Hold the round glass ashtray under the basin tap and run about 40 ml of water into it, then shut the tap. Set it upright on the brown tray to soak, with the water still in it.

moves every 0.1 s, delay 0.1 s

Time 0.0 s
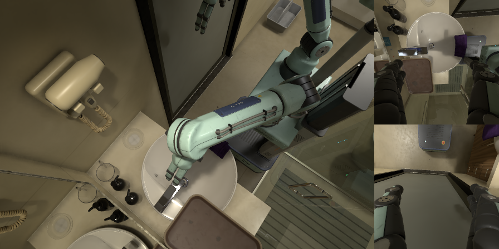C572 R529713453500600500439500420152t500408677i515590678m485590678e617655451 L501694283500600500561500579152t500592677i515409678m485409678e578648321

hold
L496505503500499501500t500496500i500504500m500504500
L489512507501498502500t500495500i500505500m500505500
L481520512502498504500t500495500i500505500m500505500
L475527516503497506500t500499500i500501500m500501500
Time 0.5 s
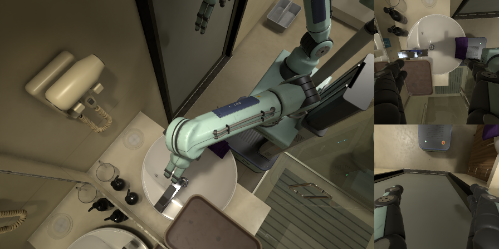C572 R529713453500600500439500420152t500408677i515590678m485590678e617655451 L498697285498600501559500580151t500588677i515414678m485414678e578648321

L472532519503496506500t500493503i500506502m500506502
L469534521503495507500t500500499i500501500m500501500
L467535521504495508500t500498500i500501500m500501500
L468536521504495508500t500492501i500506501m500506501
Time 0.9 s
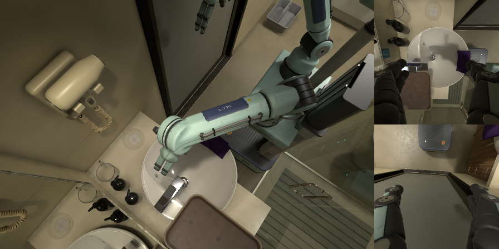C572 R529713453500600500439500420152t500408677i515590678m485590678e617655451 L486711294490599505554501584144t500584677i515418679m485418679e577648320

L468536521504495508500t500499500i500501500m500501500
L468536522503495508500t500503499i500498499m500498499
L467536521503495508500
L467536521504495508500
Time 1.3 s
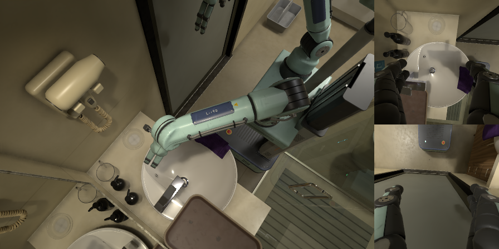C572 R529713453500600500439500420152t500408677i515590678m485590678e617655451 L474724301481598509549502587141t500582678i515419679m485419679e572650320

L467535521504495508500
L468536522503495508500
L468536522503495508500
L468536521504495508500
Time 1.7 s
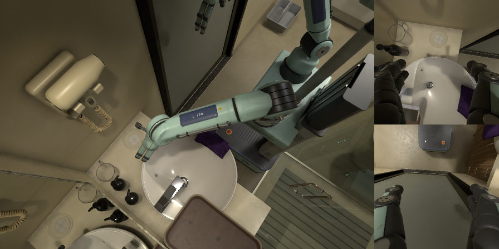C572 R529713453500600500439500420152t500408677i515590678m485590678e617655451 L458741312469594512541502591145t500585677i515417678m485417678e565652319

L467536521504495508500
L467537521503495508500
L468538520503496507500
L470540518503497507500
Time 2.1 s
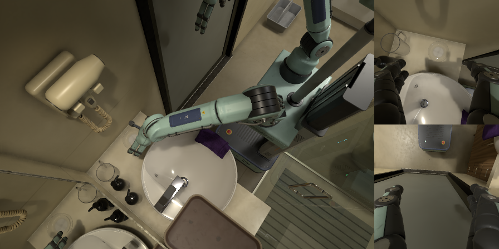C572 R529713453500600500439500420152t500408677i515590678m485590678e617655451 L444757321459590514535501594145t500585677i515417678m485417678e555656319

L472540515502497506500
L474540513501498504500
L478537510
L483531507500499502500
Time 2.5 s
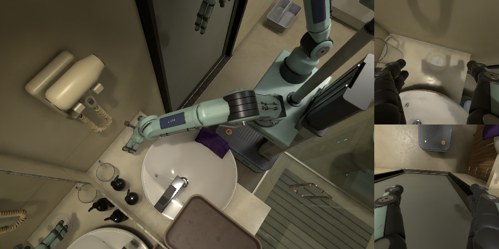C572 R529713453500600500439500420152t500408677i515590678m485590678e617655451 L433774327454587515531500595145t500585677i515417678m485417678e542664319

L490520504
hold
L500501500
hold
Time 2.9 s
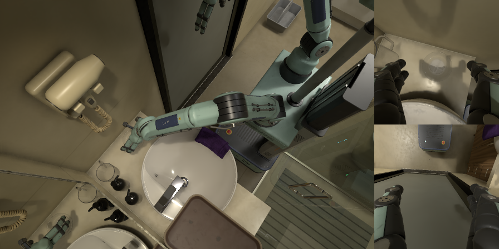C572 R529713453500600500439500420152t500408677i515590678m485590678e617655451 L429781329452587515530500595145t500585677i515417678m485417678e535669319

Lt500499500
L498507501t500495500i500504500m500504500
L495517501i500505500m500505500
L493529502t500500499i500501500m500501500
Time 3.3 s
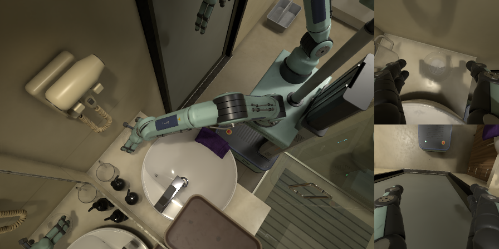C572 R529713453500600500439500420152t500408677i515590678m485590678e617655451 L429781329452586515530501595142t500583677i515418678m485418678e534669319

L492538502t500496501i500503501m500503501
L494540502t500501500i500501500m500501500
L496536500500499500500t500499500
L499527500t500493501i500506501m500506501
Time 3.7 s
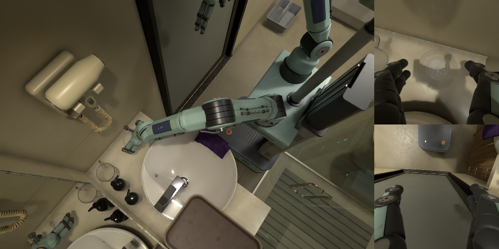C572 R529713453500600500439500420152t500408677i515590678m485590678e617655451 L425798329453587515530500595135t500580677i515422679m485422679e526678318

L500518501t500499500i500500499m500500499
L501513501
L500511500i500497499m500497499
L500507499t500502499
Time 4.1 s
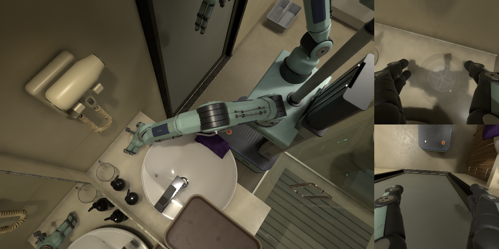C572 R529713453500600500439500420152t500408677i515590678m485590678e617655451 L425806330452587515530500595133t500579677i515423678m485423678e522683317

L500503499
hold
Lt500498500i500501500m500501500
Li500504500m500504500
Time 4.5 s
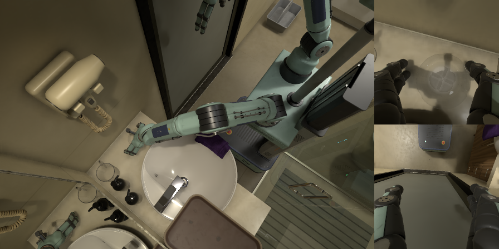C572 R529713453500600500439500420152t500408677i515590678m485590678e617655451 L425807329452587515530500595136t500580676i515422678m485422678e521684316

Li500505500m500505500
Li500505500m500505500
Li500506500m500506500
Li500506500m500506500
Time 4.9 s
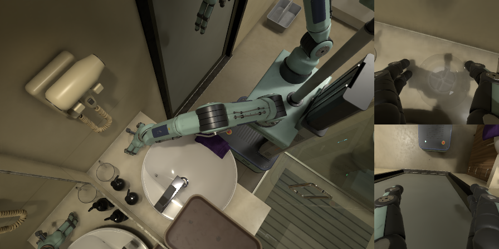C572 R529713453500600500439500420152t500408677i515590678m485590678e617655451 L425807329452587515530500595129t500579676i515428678m485428678e521684316

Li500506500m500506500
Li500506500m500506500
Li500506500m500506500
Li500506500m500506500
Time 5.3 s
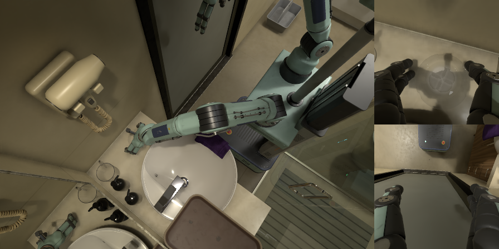C572 R529713453500600500439500420152t500408677i515590678m485590678e617655451 L425807329452587515530500595121t500578676i515435678m485435678e521684316

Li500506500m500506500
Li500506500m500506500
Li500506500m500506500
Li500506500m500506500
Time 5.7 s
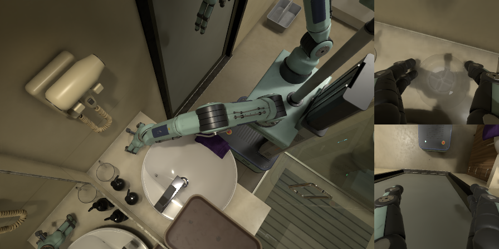C572 R529713453500600500439500420152t500408677i515590678m485590678e617655451 L425807329452587515530500595114t500578676i515442678m485442678e521684316

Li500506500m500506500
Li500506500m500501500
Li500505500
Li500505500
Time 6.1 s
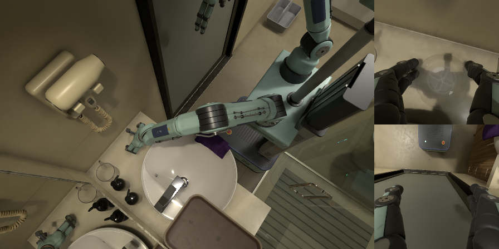C572 R529713453500600500439500420152t500408677i515590678m485590678e617655451 L425807329452587515530500595109t500579676i515449678m485445678e521684316

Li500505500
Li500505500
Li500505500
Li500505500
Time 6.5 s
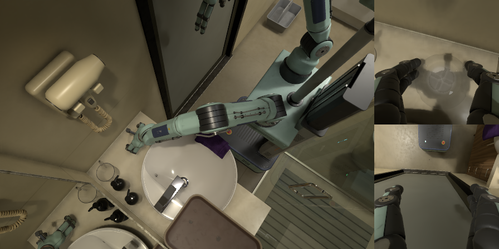C572 R529713453500600500439500420152t500408677i515590678m485590678e617655451 L425807329452587515530500595107t500579676i515455678m485445678e521684316

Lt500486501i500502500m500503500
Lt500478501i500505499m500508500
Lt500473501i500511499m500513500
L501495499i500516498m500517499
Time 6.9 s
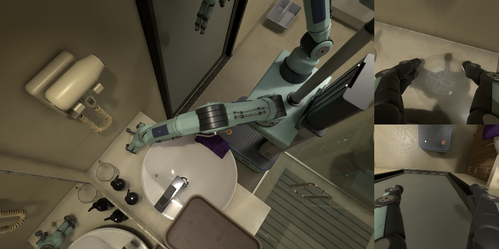C572 R529713453500600500439500420152t500408677i515590678m485590678e617655451 L425807330452587515530500595101t500572676i515454678m485443678e521684316

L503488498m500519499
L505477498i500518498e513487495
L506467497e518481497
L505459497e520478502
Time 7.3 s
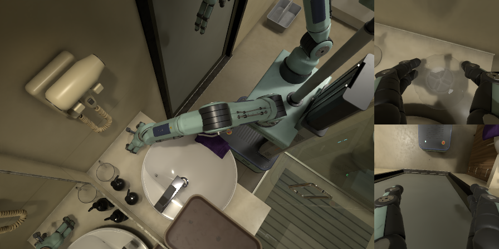C572 R529713453500600500439500420152t500408677i515590678m485590678e617655451 L427801329452587515530501595100t500571676i515454678m485443678e524681316

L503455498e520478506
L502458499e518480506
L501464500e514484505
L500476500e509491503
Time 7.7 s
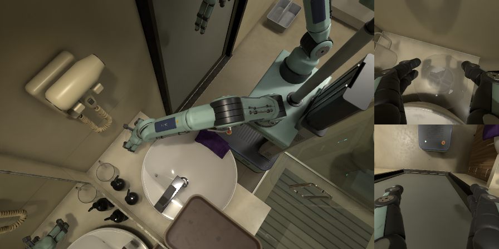C572 R529713453500600500439500420152t500408677i515590678m485590678e617656451 L428784328452587515530500595100t500571676i515454678m485443678e532672317

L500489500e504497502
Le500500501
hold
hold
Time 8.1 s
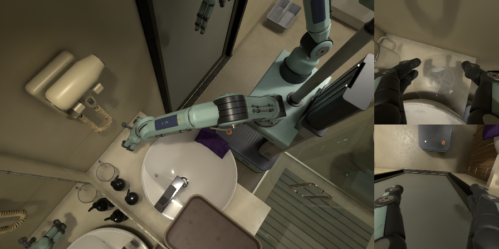C572 R529713453500600500439500420152t500408677i515590678m485590678e617656451 L428780328452587515530500595100t500571676i515454678m485443678e535669318

L498505501
L494516502
L491528503
L491536503
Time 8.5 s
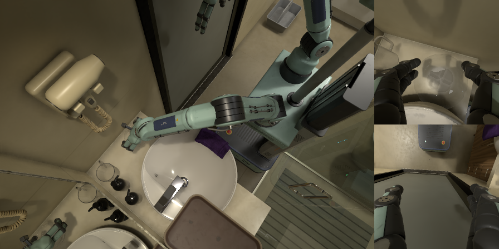C572 R529713453500600500439500420152t500408677i515590678m485590678e617656451 L426784328452587515530500595100t500571676i515454678m485443678e533671318

L494537503
L498533501
L500525500
L501517500
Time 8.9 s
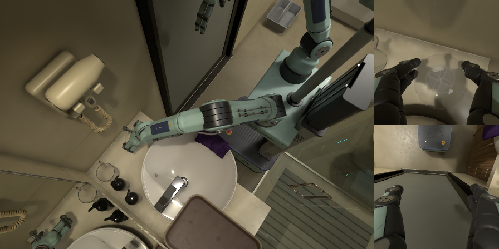C572 R529713453500600500439500420152t500408677i515590678m485590678e617656451 L424800329452587515530500595100t500571676i515454678m485443678e525680317

L500511500
L501508501
L501507500
L501507500t500481501i500516498m500518499
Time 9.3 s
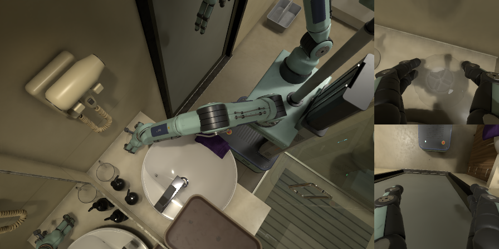C572 R529713453500600500439500420152t500408677i515590678m485590678e617656451 L424805329452587515530500595100t500571676i515454678m485443678e522683316

L500506500t500491501i500508499m500509500
L500503500t500501500i500500501m500500501
Li500499500m500499500
hold
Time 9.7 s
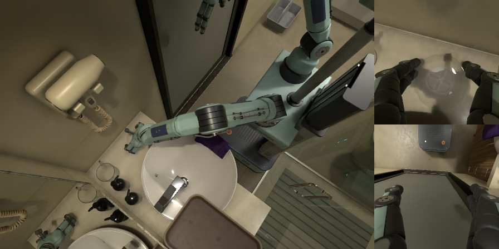C572 R529713453500600500439500420152t500408677i515590678m485590678e617656451 L424807329452587515530500595103t500572676i515453679m485442678e521685316

Lt500500501i500499500m500499500
Lt500501500i500499500m500499500
Lt500504500i500494500m500495500
Lt500504500i500487500m500492500
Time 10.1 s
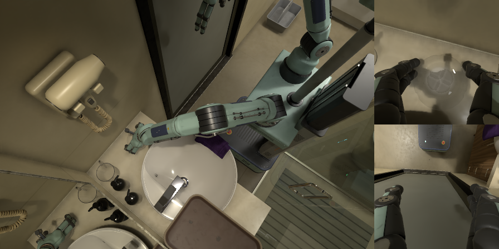C572 R529713453500600500439500420152t500408677i515590678m485590678e617656451 L424807329452587515530500595105t500574676i515451678m485440678e521685316

Lt500504500i500482500m500490500
Lt500506500i500481499m500489499
Lt500507500i500484499m500489499
Li500489500m500492500
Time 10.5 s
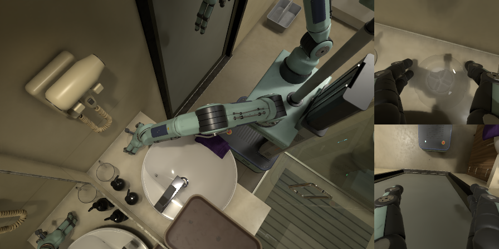C572 R529713453500600500439500420152t500408677i515590678m485590678e617656451 L424807329452587515530500595129t500581676i515431678m485428678e521685316

Lt500502500i500494500
Lt500498501
Lt500496501
Lt500496500
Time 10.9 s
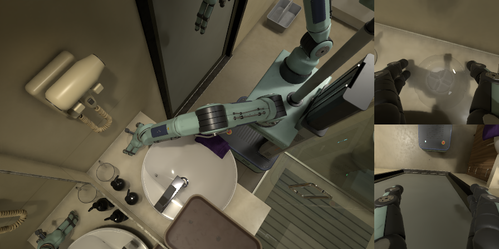C572 R529713453500600500439500420152t500408677i515590678m485590678e617656451 L424807329452587515530500595138t500583677i515423678m485422678e521685316

Lt500497500
hold
hold
L508500500
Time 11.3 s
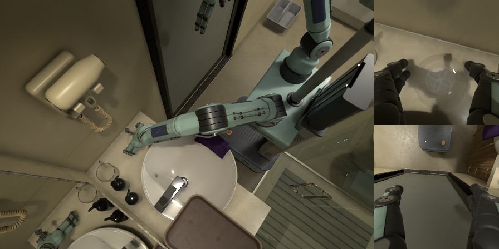C572 R529713453500600500439500420152t500408677i515590678m485590678e617656451 L424807329452587515530500595134t500579677i515423678m485422678e521685316

L516500499
L519500499
L517500500
L511500500
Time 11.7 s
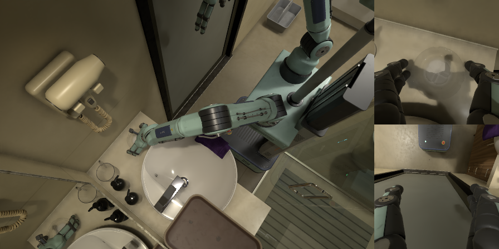C572 R529713453500600500439500420152t500408677i515590678m485590678e617656451 L430807329452587514530501595134t500579677i515423678m485422678e523682314

hold
hold
Lt500499500i500501500m500502500
Lt500496500i500504500m500505500
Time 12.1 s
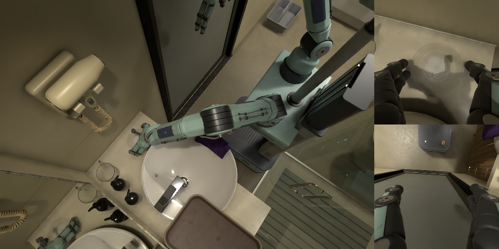C572 R529713453500600500439500420152t500408677i515590678m485590678e617656451 L432807329452587515530500595134t500579677i515423678m485422678e525681314

Lt500496500i500504500
Lt500496500i500504500m500505500
Li500505500m500505500
Lt500498500m500505500
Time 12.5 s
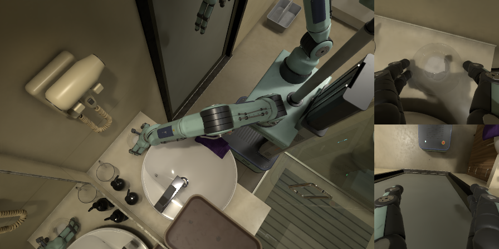C572 R529713453500600500439500420152t500408677i515590678m485590678e617656451 L432807329452587515530500595124t500574677i515427678m485428678e525681314

Lt500498500i500505500m500505500
Lt500497500i500505500m500505500
Lt500497500i500501500m500505500
Lt500496500i500499500m500505500
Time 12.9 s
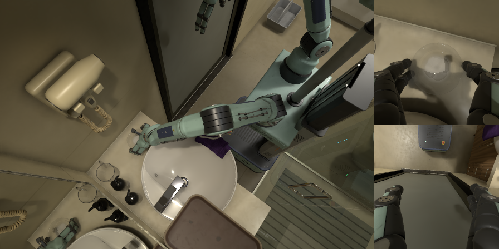C572 R529713453500600500439500420152t500408677i515590678m485590678e617656451 L432807329452587515530500595116t500571677i515432678m485434678e525681314

Lt500499500m500501500
Lt500495501i500506501m500505501
Lt500489501i500511501m500510501
Lt500483501i500515501m500514501
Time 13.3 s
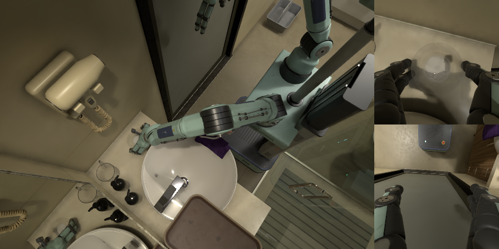C572 R529713453500600500439500420152t500408677i515590678m485590678e617656451 L432807329452587515530500595113t500569677i515433678m485435678e525681314

L500499500i500513501
L502492499t500483500i500514500m500515500
L504484498
L505472497
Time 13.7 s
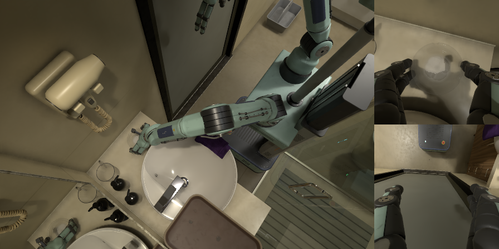C572 R529713453500600500439500420152t500408677i515590678m485590678e617656451 L432806329452587515530500595111t500568677i515434678m485436678e525681314

L506464497t500483501
L504457497
L503456498
L501460500
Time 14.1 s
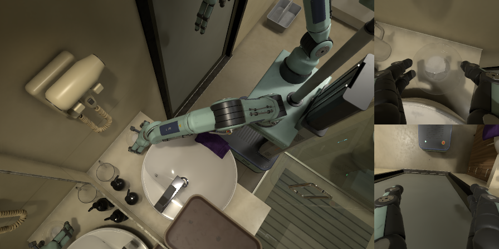C572 R529713453500600500439500420152t500408677i515590678m485590678e617656451 L434790327452587515530500595111t500568677i515434678m485437678e533672315

L500468500
L500481500
hold
hold
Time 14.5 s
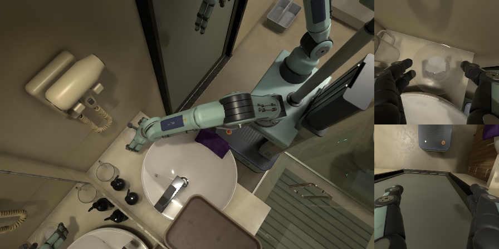C572 R529713453500600500439500420152t500408677i515590678m485590678e617656451 L434779327452587514530500595111t500568677i515434678m485437678e539666317

L500500501
R500500499 L502499500
R498501489497501501500 L514498495500501500500
R495503477495502502500 L528498490500502500500
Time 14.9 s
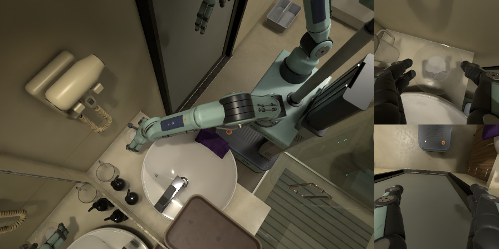C572 R528713452500600500439500421152t500408677i515590678m485590678e617656451 L435780327452587515530500595111t500568677i515434678m485437678e539666317

R493505466493503503500 L541498485500503500500
R491506459491503503500 L548498483501504500500
R490507455489503503500 L549498482501504500500
R489507455489503504500 L549498483500504500500
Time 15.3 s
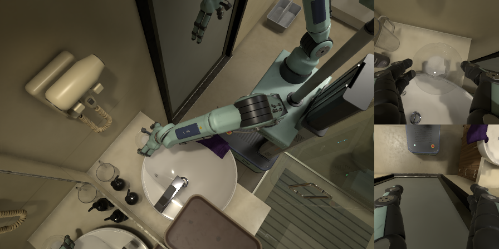C572 R525715437496599489436489424152t500408677i515590678m485590678e616656449 L452779320453586517534500594111t500568677i515434678m485437678e550661313

R489508454489503504500 L549498483500504500500
R489508453489504504500 L550498482500504499500
R489508451488504504500 L551498481500504499500
R488508450488504504500 L552498480500504499500
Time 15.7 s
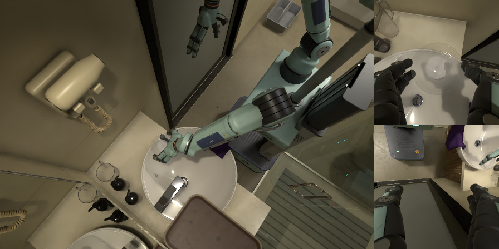C572 R519718417490596474433474430152t500408677i515590678m485590678e615656447 L473779313454587519539501592111t500568677i515434678m485437678e563654314

R488508450488503504500 L551497477
R488508449488504505500e497500491 L549497473
R488508449488504505500e498500490 L547498469501498500500
R488508449488504505500e496502491 L545498465501496500500
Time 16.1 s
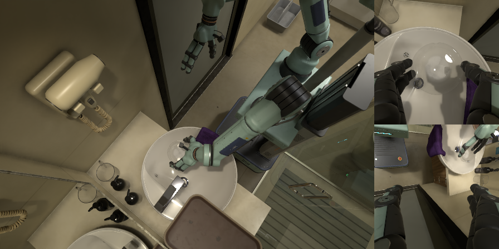C572 R514722395483590459432460439152t500408677i515590678m485590678e612657444 L494778302454586520541501591111t500568677i515434678m485437678e572650320

R488509450488504504500e494504492 L541497462500494499500
R488509450488504504500e493504492 L537496459500493499500
R488509450488504505500e492505491 L522494455500493499500
R488508449487504505500e491507491 L504491452500493499500
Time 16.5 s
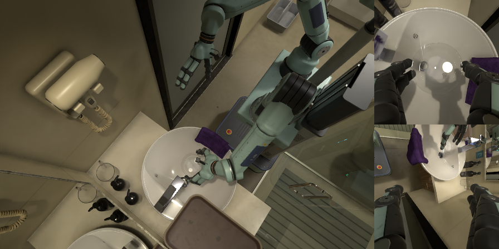C572 R508725374476581446431447451152t500408677i515590678m485590678e609659439 L510776286452586517533500595111t500568677i515434678m485437678e576648322

R487509449487504504500 L486489455500493499500
R487509449488504504500 L474488461500494500500
R488509449488504505500 L472489471499496500500
R488508449487504505500 L477491479499497500500
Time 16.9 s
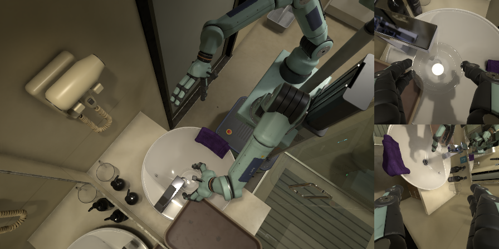C572 R503729352469569435432436464152t500408677i515590678m485590678e604663434 L503772268452587513524499597111t500568677i515434678m485437678e572651315

R487508450486505505500 L487494488
R486508451485505506500 L495496495
R487508453485505506500 L499498500500499501500
R488507457485505505500
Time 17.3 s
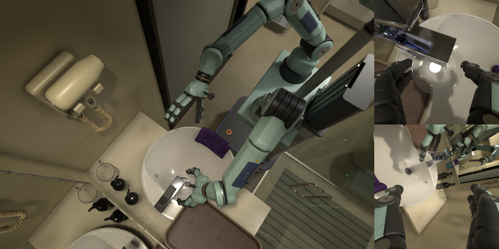C572 R497732330460553425435426482152t500408677i515590678m485590678e596669431 L498770263451587511522500597111t500568677i515434678m485437678e570653312

R489506462485504505500 L501499501
R490505468486504505500
R490504472487504505500
R491502474488504505500
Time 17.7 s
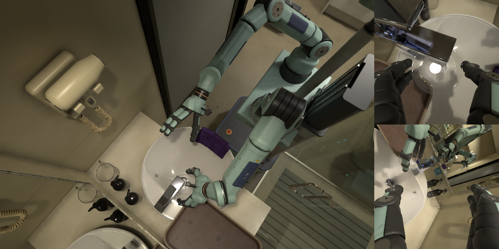C572 R492734314452535419439420501152t500408677i515590678m485590678e583684434 L498770263451586511522500598111t500568677i515434678m485437678e570653313

R490502476488504504500
R490501477487504504500
R490502477487504505500e474569499
R490501478487505505500e480567491
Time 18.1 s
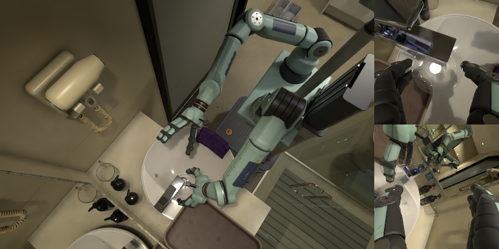C572 R488735303446519418444419517152t500408677i515590678m485590678e571706437 L498770263451586511522500598111t500568677i515434678m485437678e570653313

R491501477487505505500e486565485
R491502476486504505500e490566476
R490502474486504505500e496564469
R490504475486504505500e501560465 Le501500501
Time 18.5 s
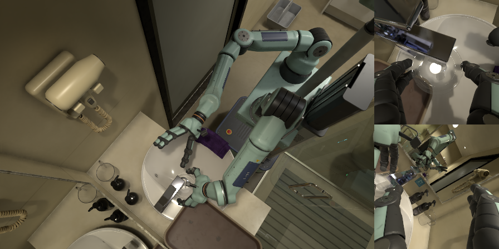C572 R484735293441501419451420535152t500408677i515590678m485590678e565731431 L498770263451586511522500598111t500568677i515434678m485437678e570653313

R492503479488504504500e505553466
R495503486491503503500e506539474
R498502494e504523486
hold
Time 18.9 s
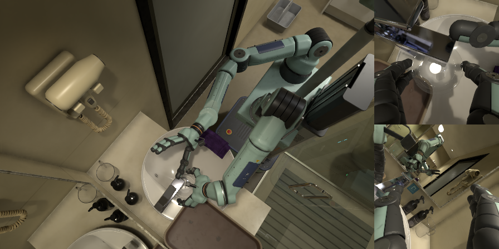C572 R480736285437487423456424548152t500408677i515590678m485590678e566750418 L498770263451586511522500598111t500568677i515434678m485437678e570653313

hold
hold
R500500500
R500500499
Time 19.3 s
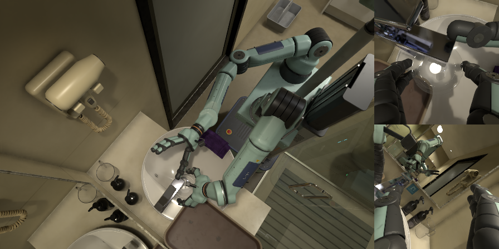C572 R481736285437486423457424549152t500408677i515590678m485590678e566753417 L498770263451586511522500598111t500568677i515434678m485437678e570653313

R497501494
R493502488
R491503481500501501500
R490503478
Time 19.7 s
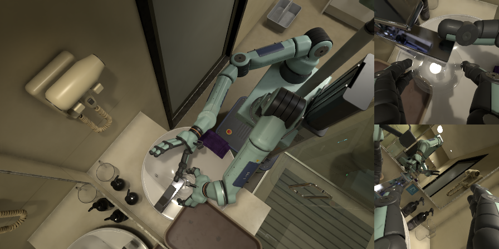C572 R479736283437486423457424549152t500408677i515590678m485590678e567753413 L498770263451586511522500598111t500568677i515434678m485437678e570653313

R491502481
R493500487
R497493493500500500500
R500486498
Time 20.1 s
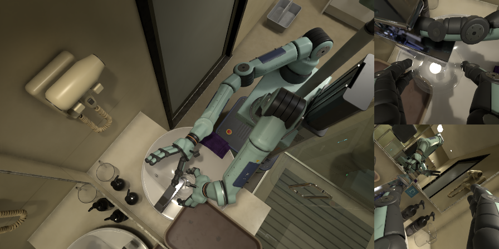C572 R475737275437486424457424549152t500408677i515590678m485590678e572754399 L498770263451586511522500598111t500568677i515434678m485437678e570653313

R500487500
R500494502
R498501509
R495502519
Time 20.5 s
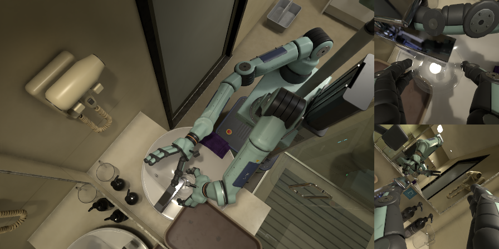C572 R475733275437486424457424549152t500407676i515590678m485590678e572750398 L498770263451586511522500598111t500568677i515434678m485437678e570653313

R492495523
R493484518
R498477506
R501475496
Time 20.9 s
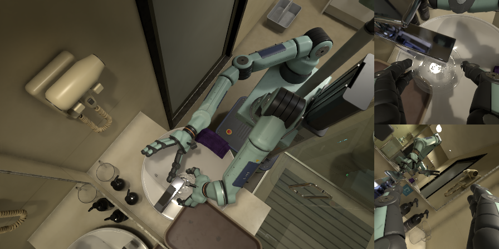C572 R472731282437486424458424549152t500408676i515590678m485590678e569749406 L498770263451586511522500598111t500568677i515434678m485437678e570653313

R505482483
R508492475
R507499480
hold
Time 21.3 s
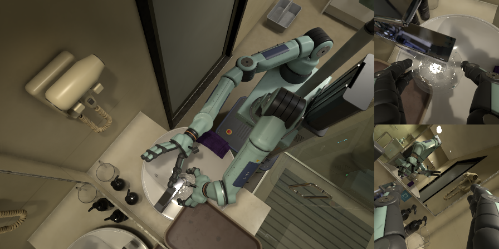C572 R474724275437486423457424549152t500408676i515590678m485590678e571742400 L498770263451586511522500598111t500568677i515434678m485437678e570653313

hold
R500500501
hold
hold
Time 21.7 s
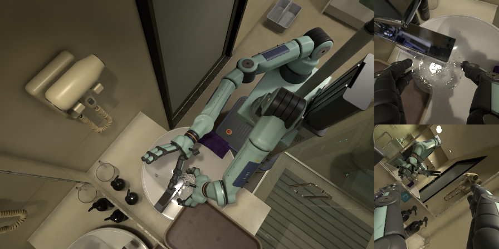C572 R474724274437486424457424549152t500408676i515590678m485590678e572742398 L498770263451586511522500598111t500568677i515434678m485437678e570653313

hold
hold
hold
hold
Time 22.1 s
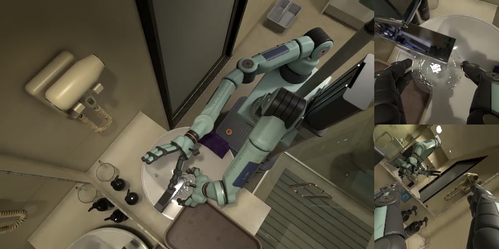C572 R474724274437486424457424549152t500408676i515590678m485590678e572742398 L498770263451586511522500598111t500568677i515434678m485437678e570653313

hold
hold
hold
hold
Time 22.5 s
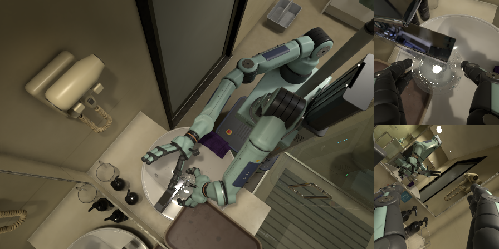C572 R474724274437486424457424549152t500408676i515590678m485590678e572742398 L498770263451586511522500598111t500568677i515434678m485437678e570653313

hold
hold
hold
hold
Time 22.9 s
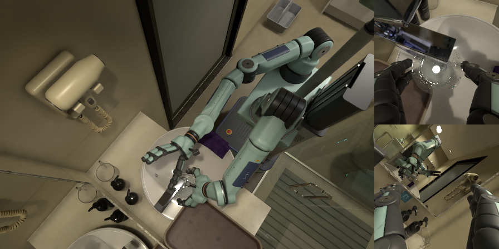C572 R474724274437486424457424549152t500408676i515590678m485590678e572742398 L498770263451586511522500598111t500568677i515434678m485437678e570653313

hold
hold
hold
hold
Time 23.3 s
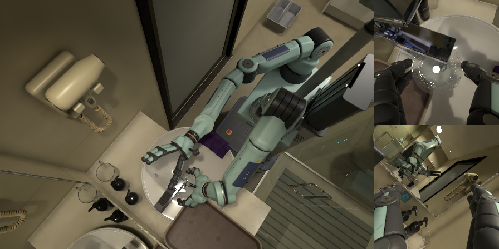C572 R474724274437486424457424549152t500408676i515590678m485590678e572742398 L498770263451586511522500598111t500568677i515434678m485437678e570653313

hold
hold
hold
hold
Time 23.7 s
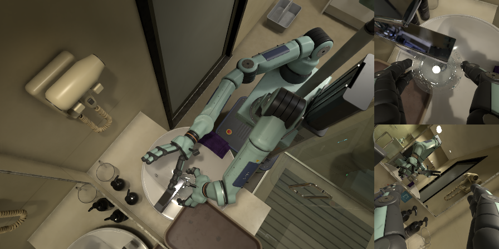C572 R474724274437486424457424549152t500408676i515590678m485590678e572742398 L498770263451586511522500598111t500568677i515434678m485437678e570653313

hold
hold
hold
hold
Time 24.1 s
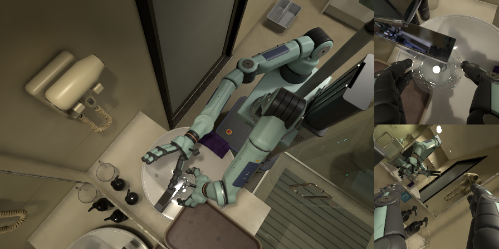C572 R474724274437486424457424549152t500408676i515590678m485590678e572742398 L498770263451586511522500598111t500568677i515434678m485437678e570653313

hold
hold
hold
hold
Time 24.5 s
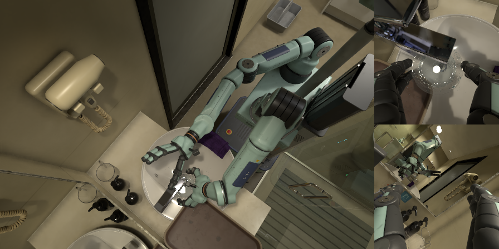C572 R474724274437486424457424549152t500408676i515590678m485590678e572742398 L498770263451586511522500598111t500568677i515434678m485437678e570653313

hold
hold
hold
hold
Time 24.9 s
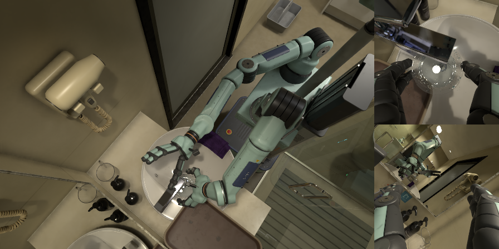C572 R474724274437486424457424549152t500408676i515590678m485590678e572742398 L498770263451586511522500598111t500568677i515434678m485437678e570653313

hold
hold
hold
hold
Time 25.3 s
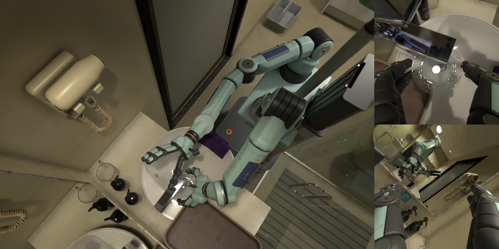C572 R474724274437486424457424549152t500408676i515590678m485590678e572742398 L498770263451586511522500598111t500568677i515434678m485437678e570653313

hold
hold
hold
hold
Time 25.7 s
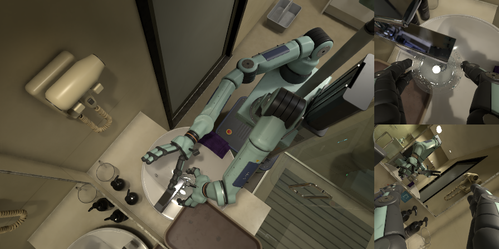C572 R474724274437486424457424549152t500408676i515590678m485590678e572742398 L498770263451586511522500598111t500568677i515434678m485437678e570653313

hold
hold
hold
hold
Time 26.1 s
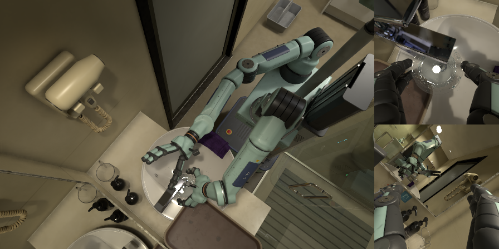C572 R474724274437486424457424549152t500408676i515590678m485590678e572742398 L498770263451586511522500598111t500568677i515434678m485437678e570653313

hold
hold
hold
hold
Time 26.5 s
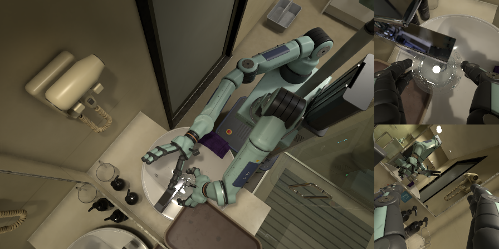C572 R474724274437486424457424549152t500408676i515590678m485590678e572742398 L498770263451586511522500598111t500568677i515434678m485437678e570653313

hold
hold
hold
Lt500482501m500513500
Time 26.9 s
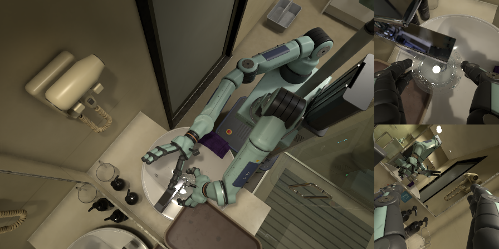C572 R474724274437486424457424549152t500408676i515590678m485590678e572742398 L498770263451586511522500598111t500568677i515434678m485437678e570653313

hold
hold
hold
hold
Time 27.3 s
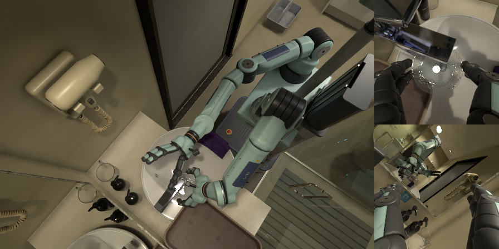C572 R474724274437486424457424549152t500408676i515590678m485590678e572742398 L498770263451586511522500598111t500568677i515434678m485436678e570653313

hold
hold
hold
hold
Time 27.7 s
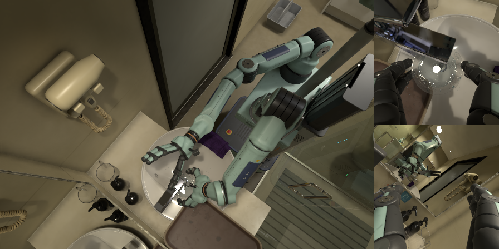C572 R474724274437486424457424549152t500408676i515590678m485590678e572742398 L498770263451586511522500598111t500568677i515434678m485436678e570653313

hold
hold
R501506499
R501512499
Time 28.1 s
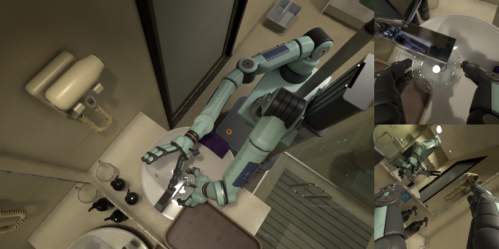C572 R474724274437486424457424549152t500408676i515590678m485590678e572742398 L498770263451586511522500598111t500568677i515434678m485436678e570653313

R501513499
R500508500
R500506500
R500503500t500496498
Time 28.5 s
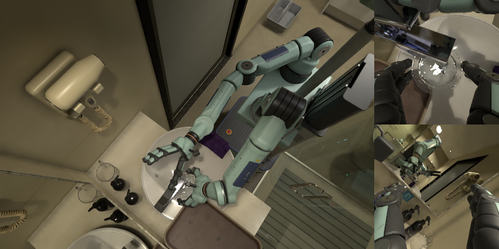C572 R474727274437486424457425550152t500411678i515590678m485590678e572746397 L498770263451586511522500598111t500568677i515434678m485436678e570653312

R500496504t500494498
R501490508t500493497
R501490507t500494497
Rt500499499
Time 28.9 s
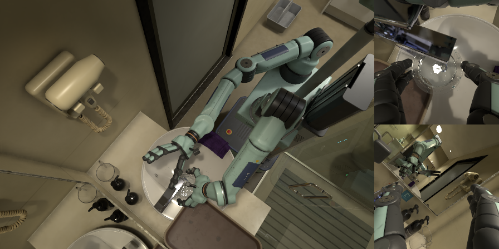C572 R474725276437486424457424550152t500407676i515590678m485590678e571744400 L498770263451586511522500598111t500568677i515434678m485436678e570653312

R501499500t500502501
hold
hold
hold
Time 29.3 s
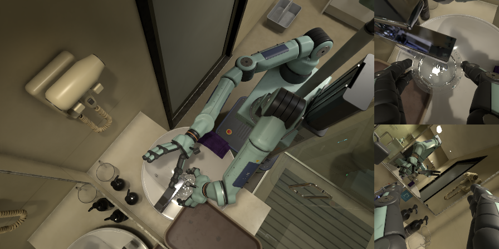C572 R475725276437486424457424549152t500408676i515590678m485590678e571743401 L498770263451586511522500598111t500568677i515434678m485436678e570653312

hold
hold
hold
hold
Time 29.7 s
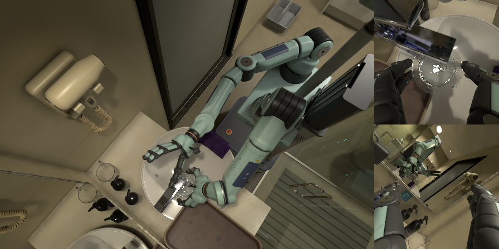C572 R475725276437486424457424549152t500408677i515590678m485590678e571743401 L498770263451586511522500598111t500568677i515434678m485436678e570653312

hold
hold
hold
hold
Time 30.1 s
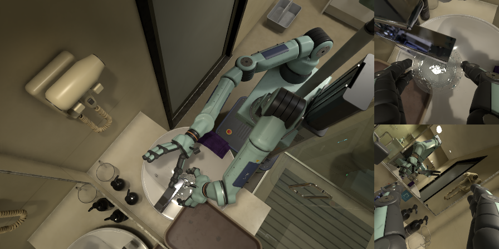C572 R475725276437486424457424549152t500408677i515590678m485590678e571743401 L498770263451586511522500598111t500568677i515434678m485436678e570653313

hold
hold
hold
hold
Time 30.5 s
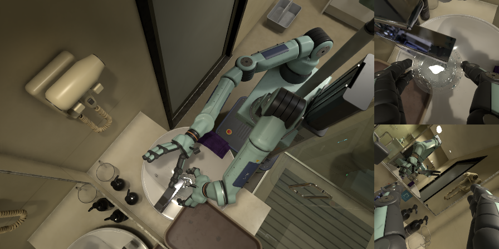C572 R475725276437486424457424549152t500408677i515590678m485590678e571743401 L498770263451586511522500598111t500568677i515434678m485436678e570653313

hold
hold
hold
hold
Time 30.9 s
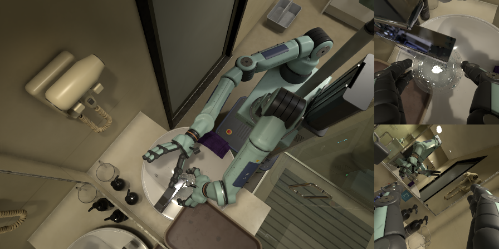C572 R475725276437486424457424549152t500408677i515590678m485590678e571743401 L498770263451586511522500598111t500568677i515434678m485436678e570653313

hold
hold
hold
hold
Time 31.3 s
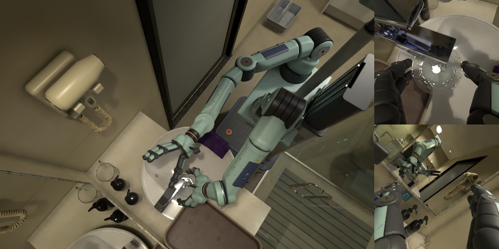C572 R475725276437486424457424549152t500408677i515590678m485590678e571743401 L498770263451586511522500598111t500568677i515434678m485436678e570653313

hold
hold
hold
hold
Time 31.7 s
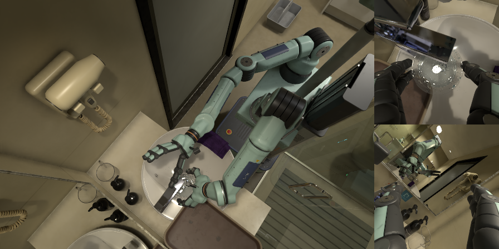C572 R475725276437486424457424549152t500408677i515590678m485590678e571743401 L498770263451586511522500598111t500568677i515434678m485436678e570653313

hold
hold
hold
hold
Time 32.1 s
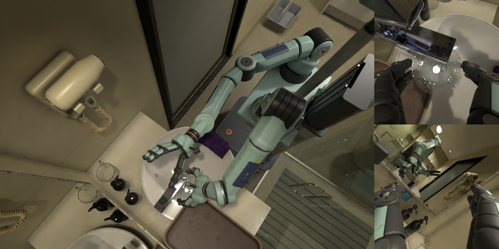C572 R475725276437486424457424549152t500408677i515590678m485590678e571743401 L498770263451586511522500598111t500568677i515434678m485436678e570653313

hold
hold
hold
hold
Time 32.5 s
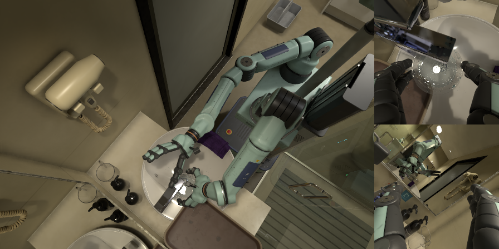C572 R475725276437486424457424549152t500408677i515590678m485590678e571743401 L498770263451586511522500598111t500568677i515434678m485436678e570653313

hold
hold
hold
hold
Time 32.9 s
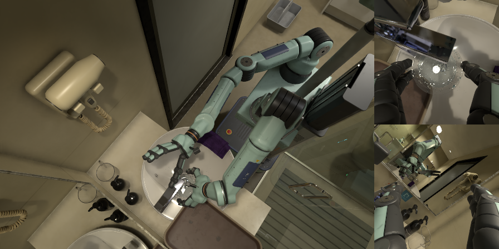C572 R475725276437486424457424549152t500408677i515590678m485590678e571743401 L498770263451586511522500598111t500568677i515434678m485436678e570653313

hold
hold
hold
hold
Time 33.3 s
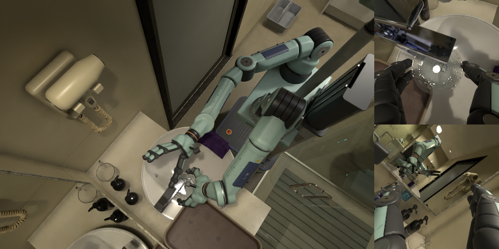C572 R475725276437486424457424549152t500408677i515590678m485590678e571743401 L498770263451586511522500598111t500568677i515434678m485436678e570653313

hold
hold
hold
hold
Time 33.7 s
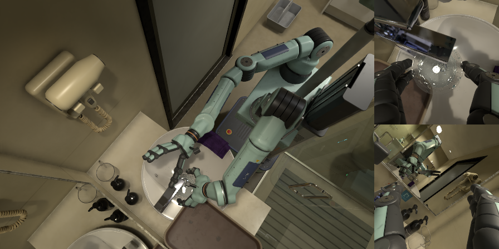C572 R475725276437486424457424549152t500408677i515590678m485590678e571743401 L498770263451586511522500598111t500568677i515434678m485436678e570653313

hold
hold
hold
hold
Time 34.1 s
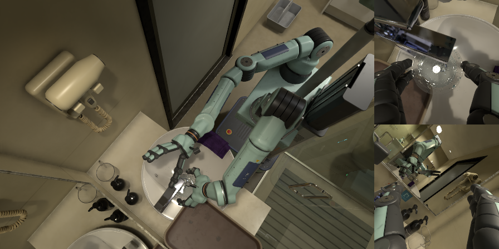C572 R475725276437486424457424549152t500408677i515590678m485590678e571743401 L498770263451586511522500598111t500568677i515434678m485436678e570653313

hold
hold
hold
hold
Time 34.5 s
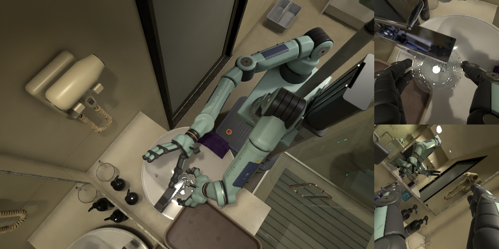C572 R475725276437486424457424549152t500408677i515590678m485590678e571743401 L498770263451586511522500598111t500568677i515434678m485436678e570653313

hold
hold
hold
hold
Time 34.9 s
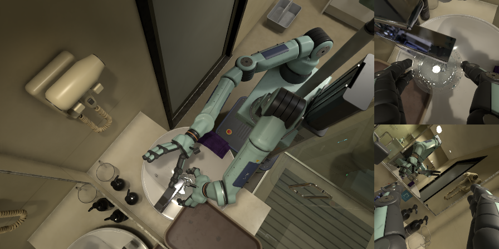C572 R475725276437486424457424549152t500408677i515590678m485590678e571743401 L498770263451586511522500598111t500568677i515434678m485436678e570653313

hold
hold
hold
hold
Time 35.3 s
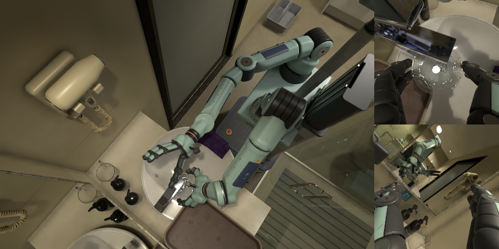C572 R475725276437486424457424549152t500408677i515590678m485590678e571743401 L498770263451586511522500598111t500568677i515434678m485436678e570653313

hold
hold
hold
hold
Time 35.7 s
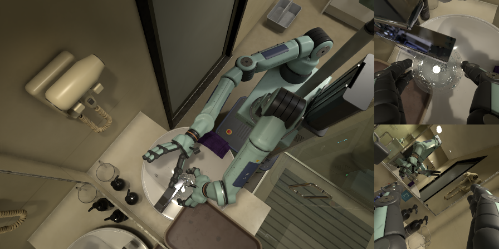C572 R475725276437486424457424549152t500408677i515590678m485590678e571743401 L498770263451586511522500598111t500568677i515434678m485436678e570653313

hold
hold
hold
hold
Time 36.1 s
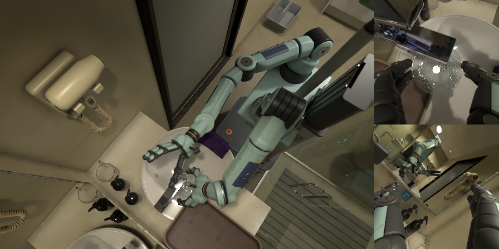C572 R475725276437486424457424549152t500408677i515590678m485590678e571743401 L498770263451586511522500598111t500568677i515434678m485436678e570653313

hold
hold
hold
hold
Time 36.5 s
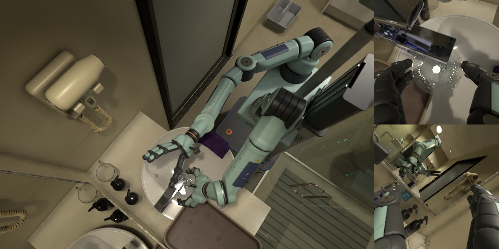C572 R475725276437486424457424549152t500408677i515590678m485590678e571743401 L498770263451586511522500598111t500568677i515434678m485436678e570653313

hold
R503499506 L505499496
R506499512 L510499490
R508499519 L516499485
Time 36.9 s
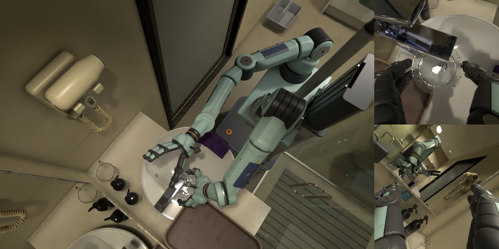C572 R475725278437486424457424549152t500408677i515590678m485590678e570742402 L499770262451586511522500598111t500568677i515434678m485436678e570653312

R510499521 L519499481
R511500524e491502536 L522499476
R512500527 L523500472
R513500529 L521501471
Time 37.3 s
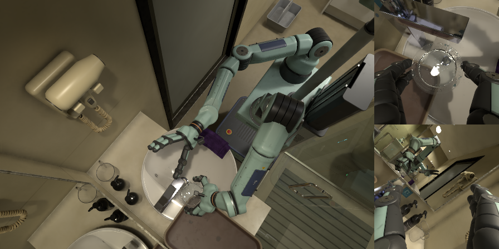C572 R480725287437486424458424549152t500408677i515590678m485590678e566742416 L507771253451586511522500598111t500568677i515434678m485436678e569654310

R514499530 L519501469
R514499530 L517502467
R514499530 L515503467
R513499529 L513503466
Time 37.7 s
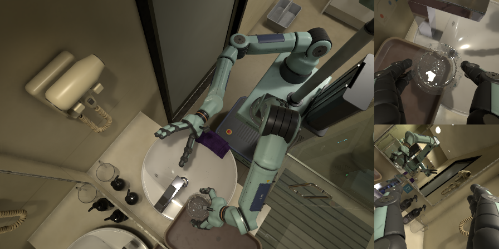C572 R486725299437486424458424549152t500408677i515590678m485590678e564742432 L515772239451586511522500598111t500568677i515434678m485436678e567658302

R513498529 L511503466
R513499529 L510503465
R513499528e502502530 L510504465
R512499525e503502528 L510504465499500500500e501518476
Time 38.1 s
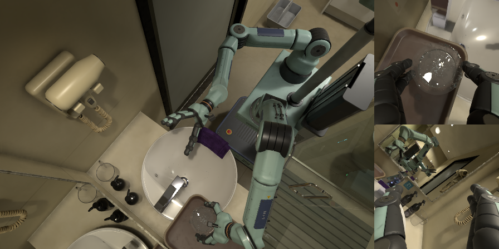C572 R491725312437486424458424549152t500408677i515590678m485590678e564741447 L519774225451586512522499598111t500568677i515434678m485436678e565665293

R510498523e503502523 L510504466
R509499519 L510508468
R507497515 L508511471
R504501508 L506518480
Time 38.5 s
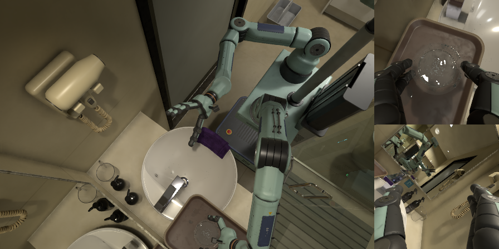C572 R495724320437486424458424549152t500408677i515590678m485590678e566742457 L523776212451587511522500598111t500568677i515434678m485436678e565673282

L503521489
L501518497
R500499501 L501513501
L501506501
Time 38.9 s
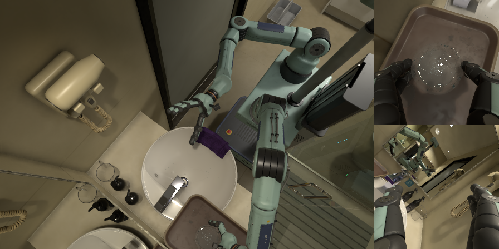C572 R496724322437486424457424549152t500408677i515590678m485590678e566742460 L524785206451586511522500598111t500568677i515434678m485436678e565680275

hold
hold
hold
L500500500t500485501i500511501m500510500
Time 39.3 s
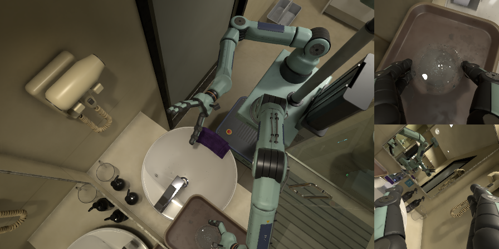C572 R496724322437486424457424549152t500408677i515590678m485590678e566742460 L524786206451586511522500598111t500568677i515434678m485436678e565681275

Lt500495500i500504500m500504500
Lt500501500i500499500m500500501
Lm500499500
hold
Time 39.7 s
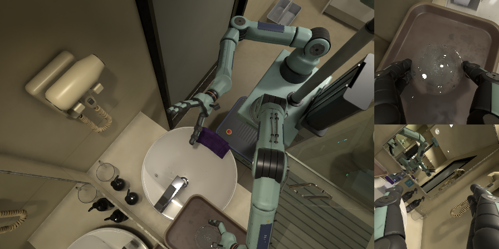C572 R496724322437486424457424549152t500408677i515590678m485590678e566742460 L524786206451587511522500598113t500569676i515433678m485435678e565681275

Lt500501500i500499500m500499500
Lt500502500i500497500m500498500
Lt500506500i500493500m500492500
Lt500507500i500492500m500491500
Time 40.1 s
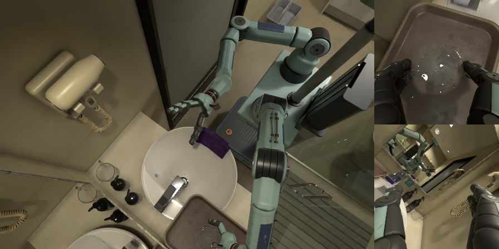C572 R496724322437486424457424549152t500408677i515590678m485590678e566742460 L524786206451586511522500598118t500572676i515430678m485433678e565681275

Lt500505500i500495500
Lt500502500
hold
L500499501t500499500i500501500
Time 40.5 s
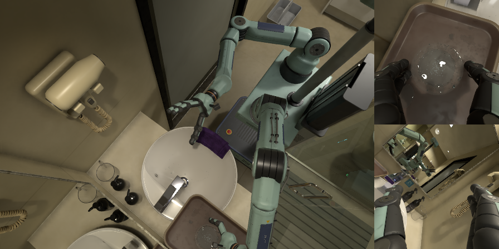C572 R496724322437486424457424549152t500408677i515590678m485590678e566742460 L524786206451586511522500598131t500578676i515424678m485425678e565681275

L500493501t500502500i500497500m500496500
L500484500t500506500i500493500m500493500
L499474501t500509500i500490500m500491500
L498467502t500507501i500490500m500490500
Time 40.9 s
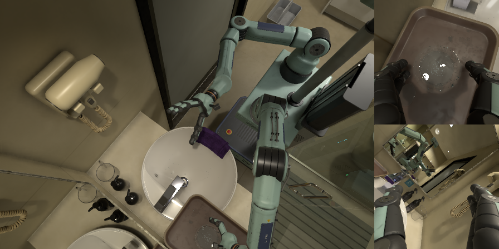C572 R496724322437486424457424549152t500408677i515590678m485590678e566742460 L524782206451586511522500598140t500582676i515419678m485419678e565679276

L496460504t500506501i500492500m500492500
L493456506t500506500
L491456507
L490459508
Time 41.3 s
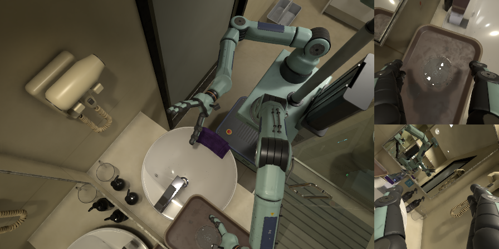C572 R496724322437486424457424549152t500408677i515590678m485590678e566742460 L522765208451587510522501598152t500591677i515409678m485410678e566673282

L491466507
L492473505
L496485503
L499495501
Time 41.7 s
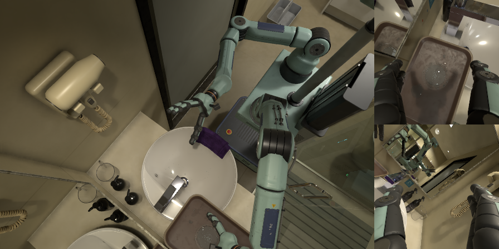C572 R496724322437486424457424549152t500408677i515590678m485590678e566742460 L518751211451587510522500598152t500592677i515409678m485410678e566668288

hold
hold
hold
hold
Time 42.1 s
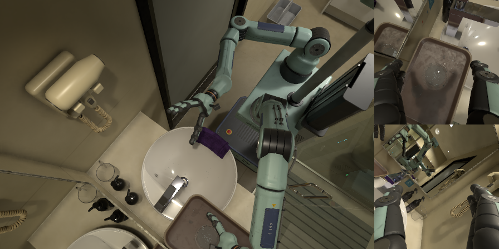C572 R496724322437486424457424549152t500408677i515590678m485590678e566742460 L518751211451587511522500598152t500592677i515409678m485410678e566667288

hold
hold
hold
hold
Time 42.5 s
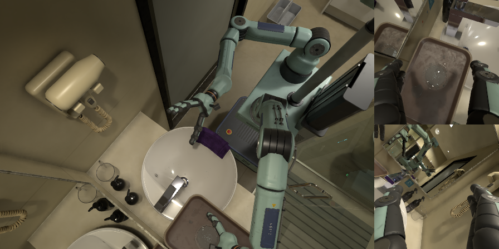C572 R496724322437486424457424549152t500408677i515590678m485590678e566742460 L518751211451586511522500598152t500592677i515409678m485410678e566667288

hold
hold
hold
hold
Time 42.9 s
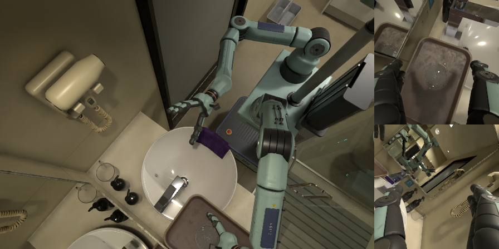C572 R496724322437486424457424549152t500408677i515590678m485590678e566742460 L518751211451586511522500598152t500592677i515409678m485410678e566667288

hold
hold
hold
hold
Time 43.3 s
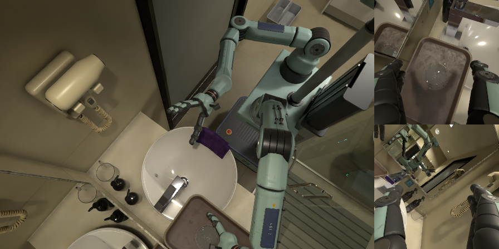C572 R496724322437486424457424549152t500408677i515590678m485590678e566742460 L518751211451586511522500598152t500592677i515409678m485410678e566667288

hold
hold
hold
hold
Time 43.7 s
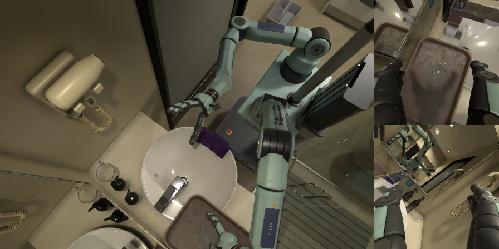C572 R496724322437486424457424549152t500408677i515590678m485590678e566742460 L518751211451586511522500598152t500592677i515409678m485410678e566667288

hold
hold
hold
hold
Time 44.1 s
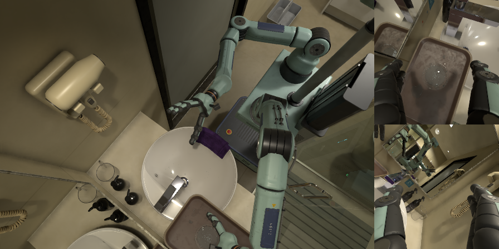C572 R496724322437486424457424549152t500408677i515590678m485590678e566742460 L518751211451586511522500598152t500592677i515409678m485410678e566667288

hold
hold
hold
hold
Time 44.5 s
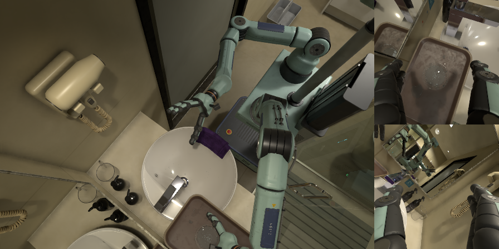C572 R496724322437486424457424549152t500408677i515590678m485590678e566742460 L518751211451586511522500598152t500592677i515409678m485410678e566667288

hold
hold
hold
hold
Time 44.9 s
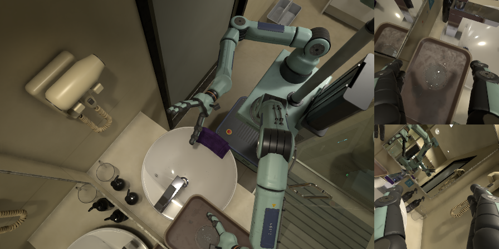C572 R496724322437486424457424549152t500408677i515590678m485590678e566742460 L518751211451586511522500598152t500592677i515409678m485410678e566667288

hold
hold
hold
hold
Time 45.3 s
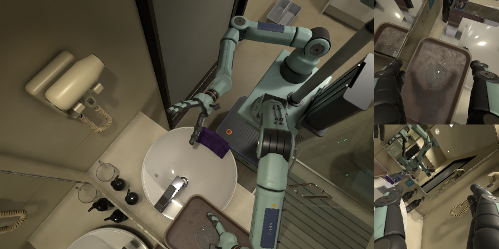C572 R496724322437486424457424549152t500408677i515590678m485590678e566742460 L518751211451586511522500598152t500592677i515409678m485410678e566667288

hold
hold
hold
hold
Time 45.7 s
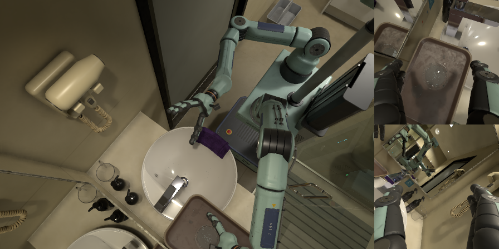C572 R496724322437486424457424549152t500408677i515590678m485590678e566742460 L518751211451586511522500598152t500592677i515409678m485410678e566667288

hold
hold
hold
hold
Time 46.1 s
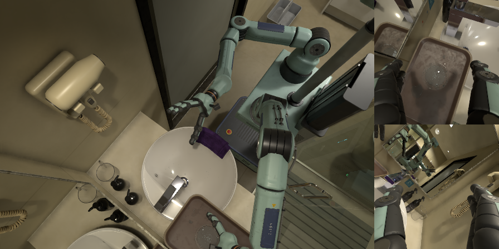C572 R496724322437486424457424549152t500408677i515590678m485590678e566742460 L518751211451586511522500598152t500592677i515409678m485410678e566667288

hold
hold
hold
hold
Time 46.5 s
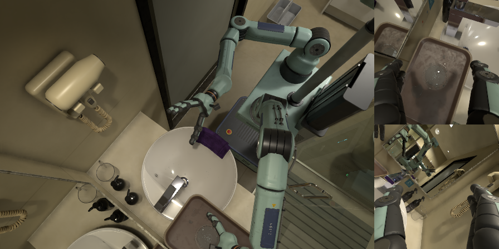C572 R496724322437486424457424549152t500408677i515590678m485590678e566742460 L518751211451586511522500598152t500592677i515409678m485410678e566667288

hold
hold
hold
hold
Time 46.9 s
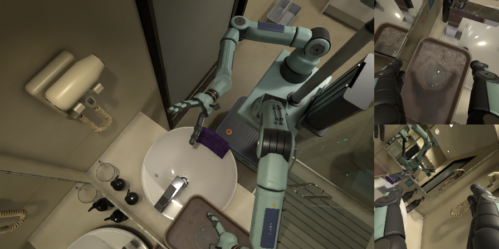C572 R496724322437486424457424549152t500408677i515590678m485590678e566742460 L518751211451586511522500598152t500592677i515409678m485410678e566667288

done
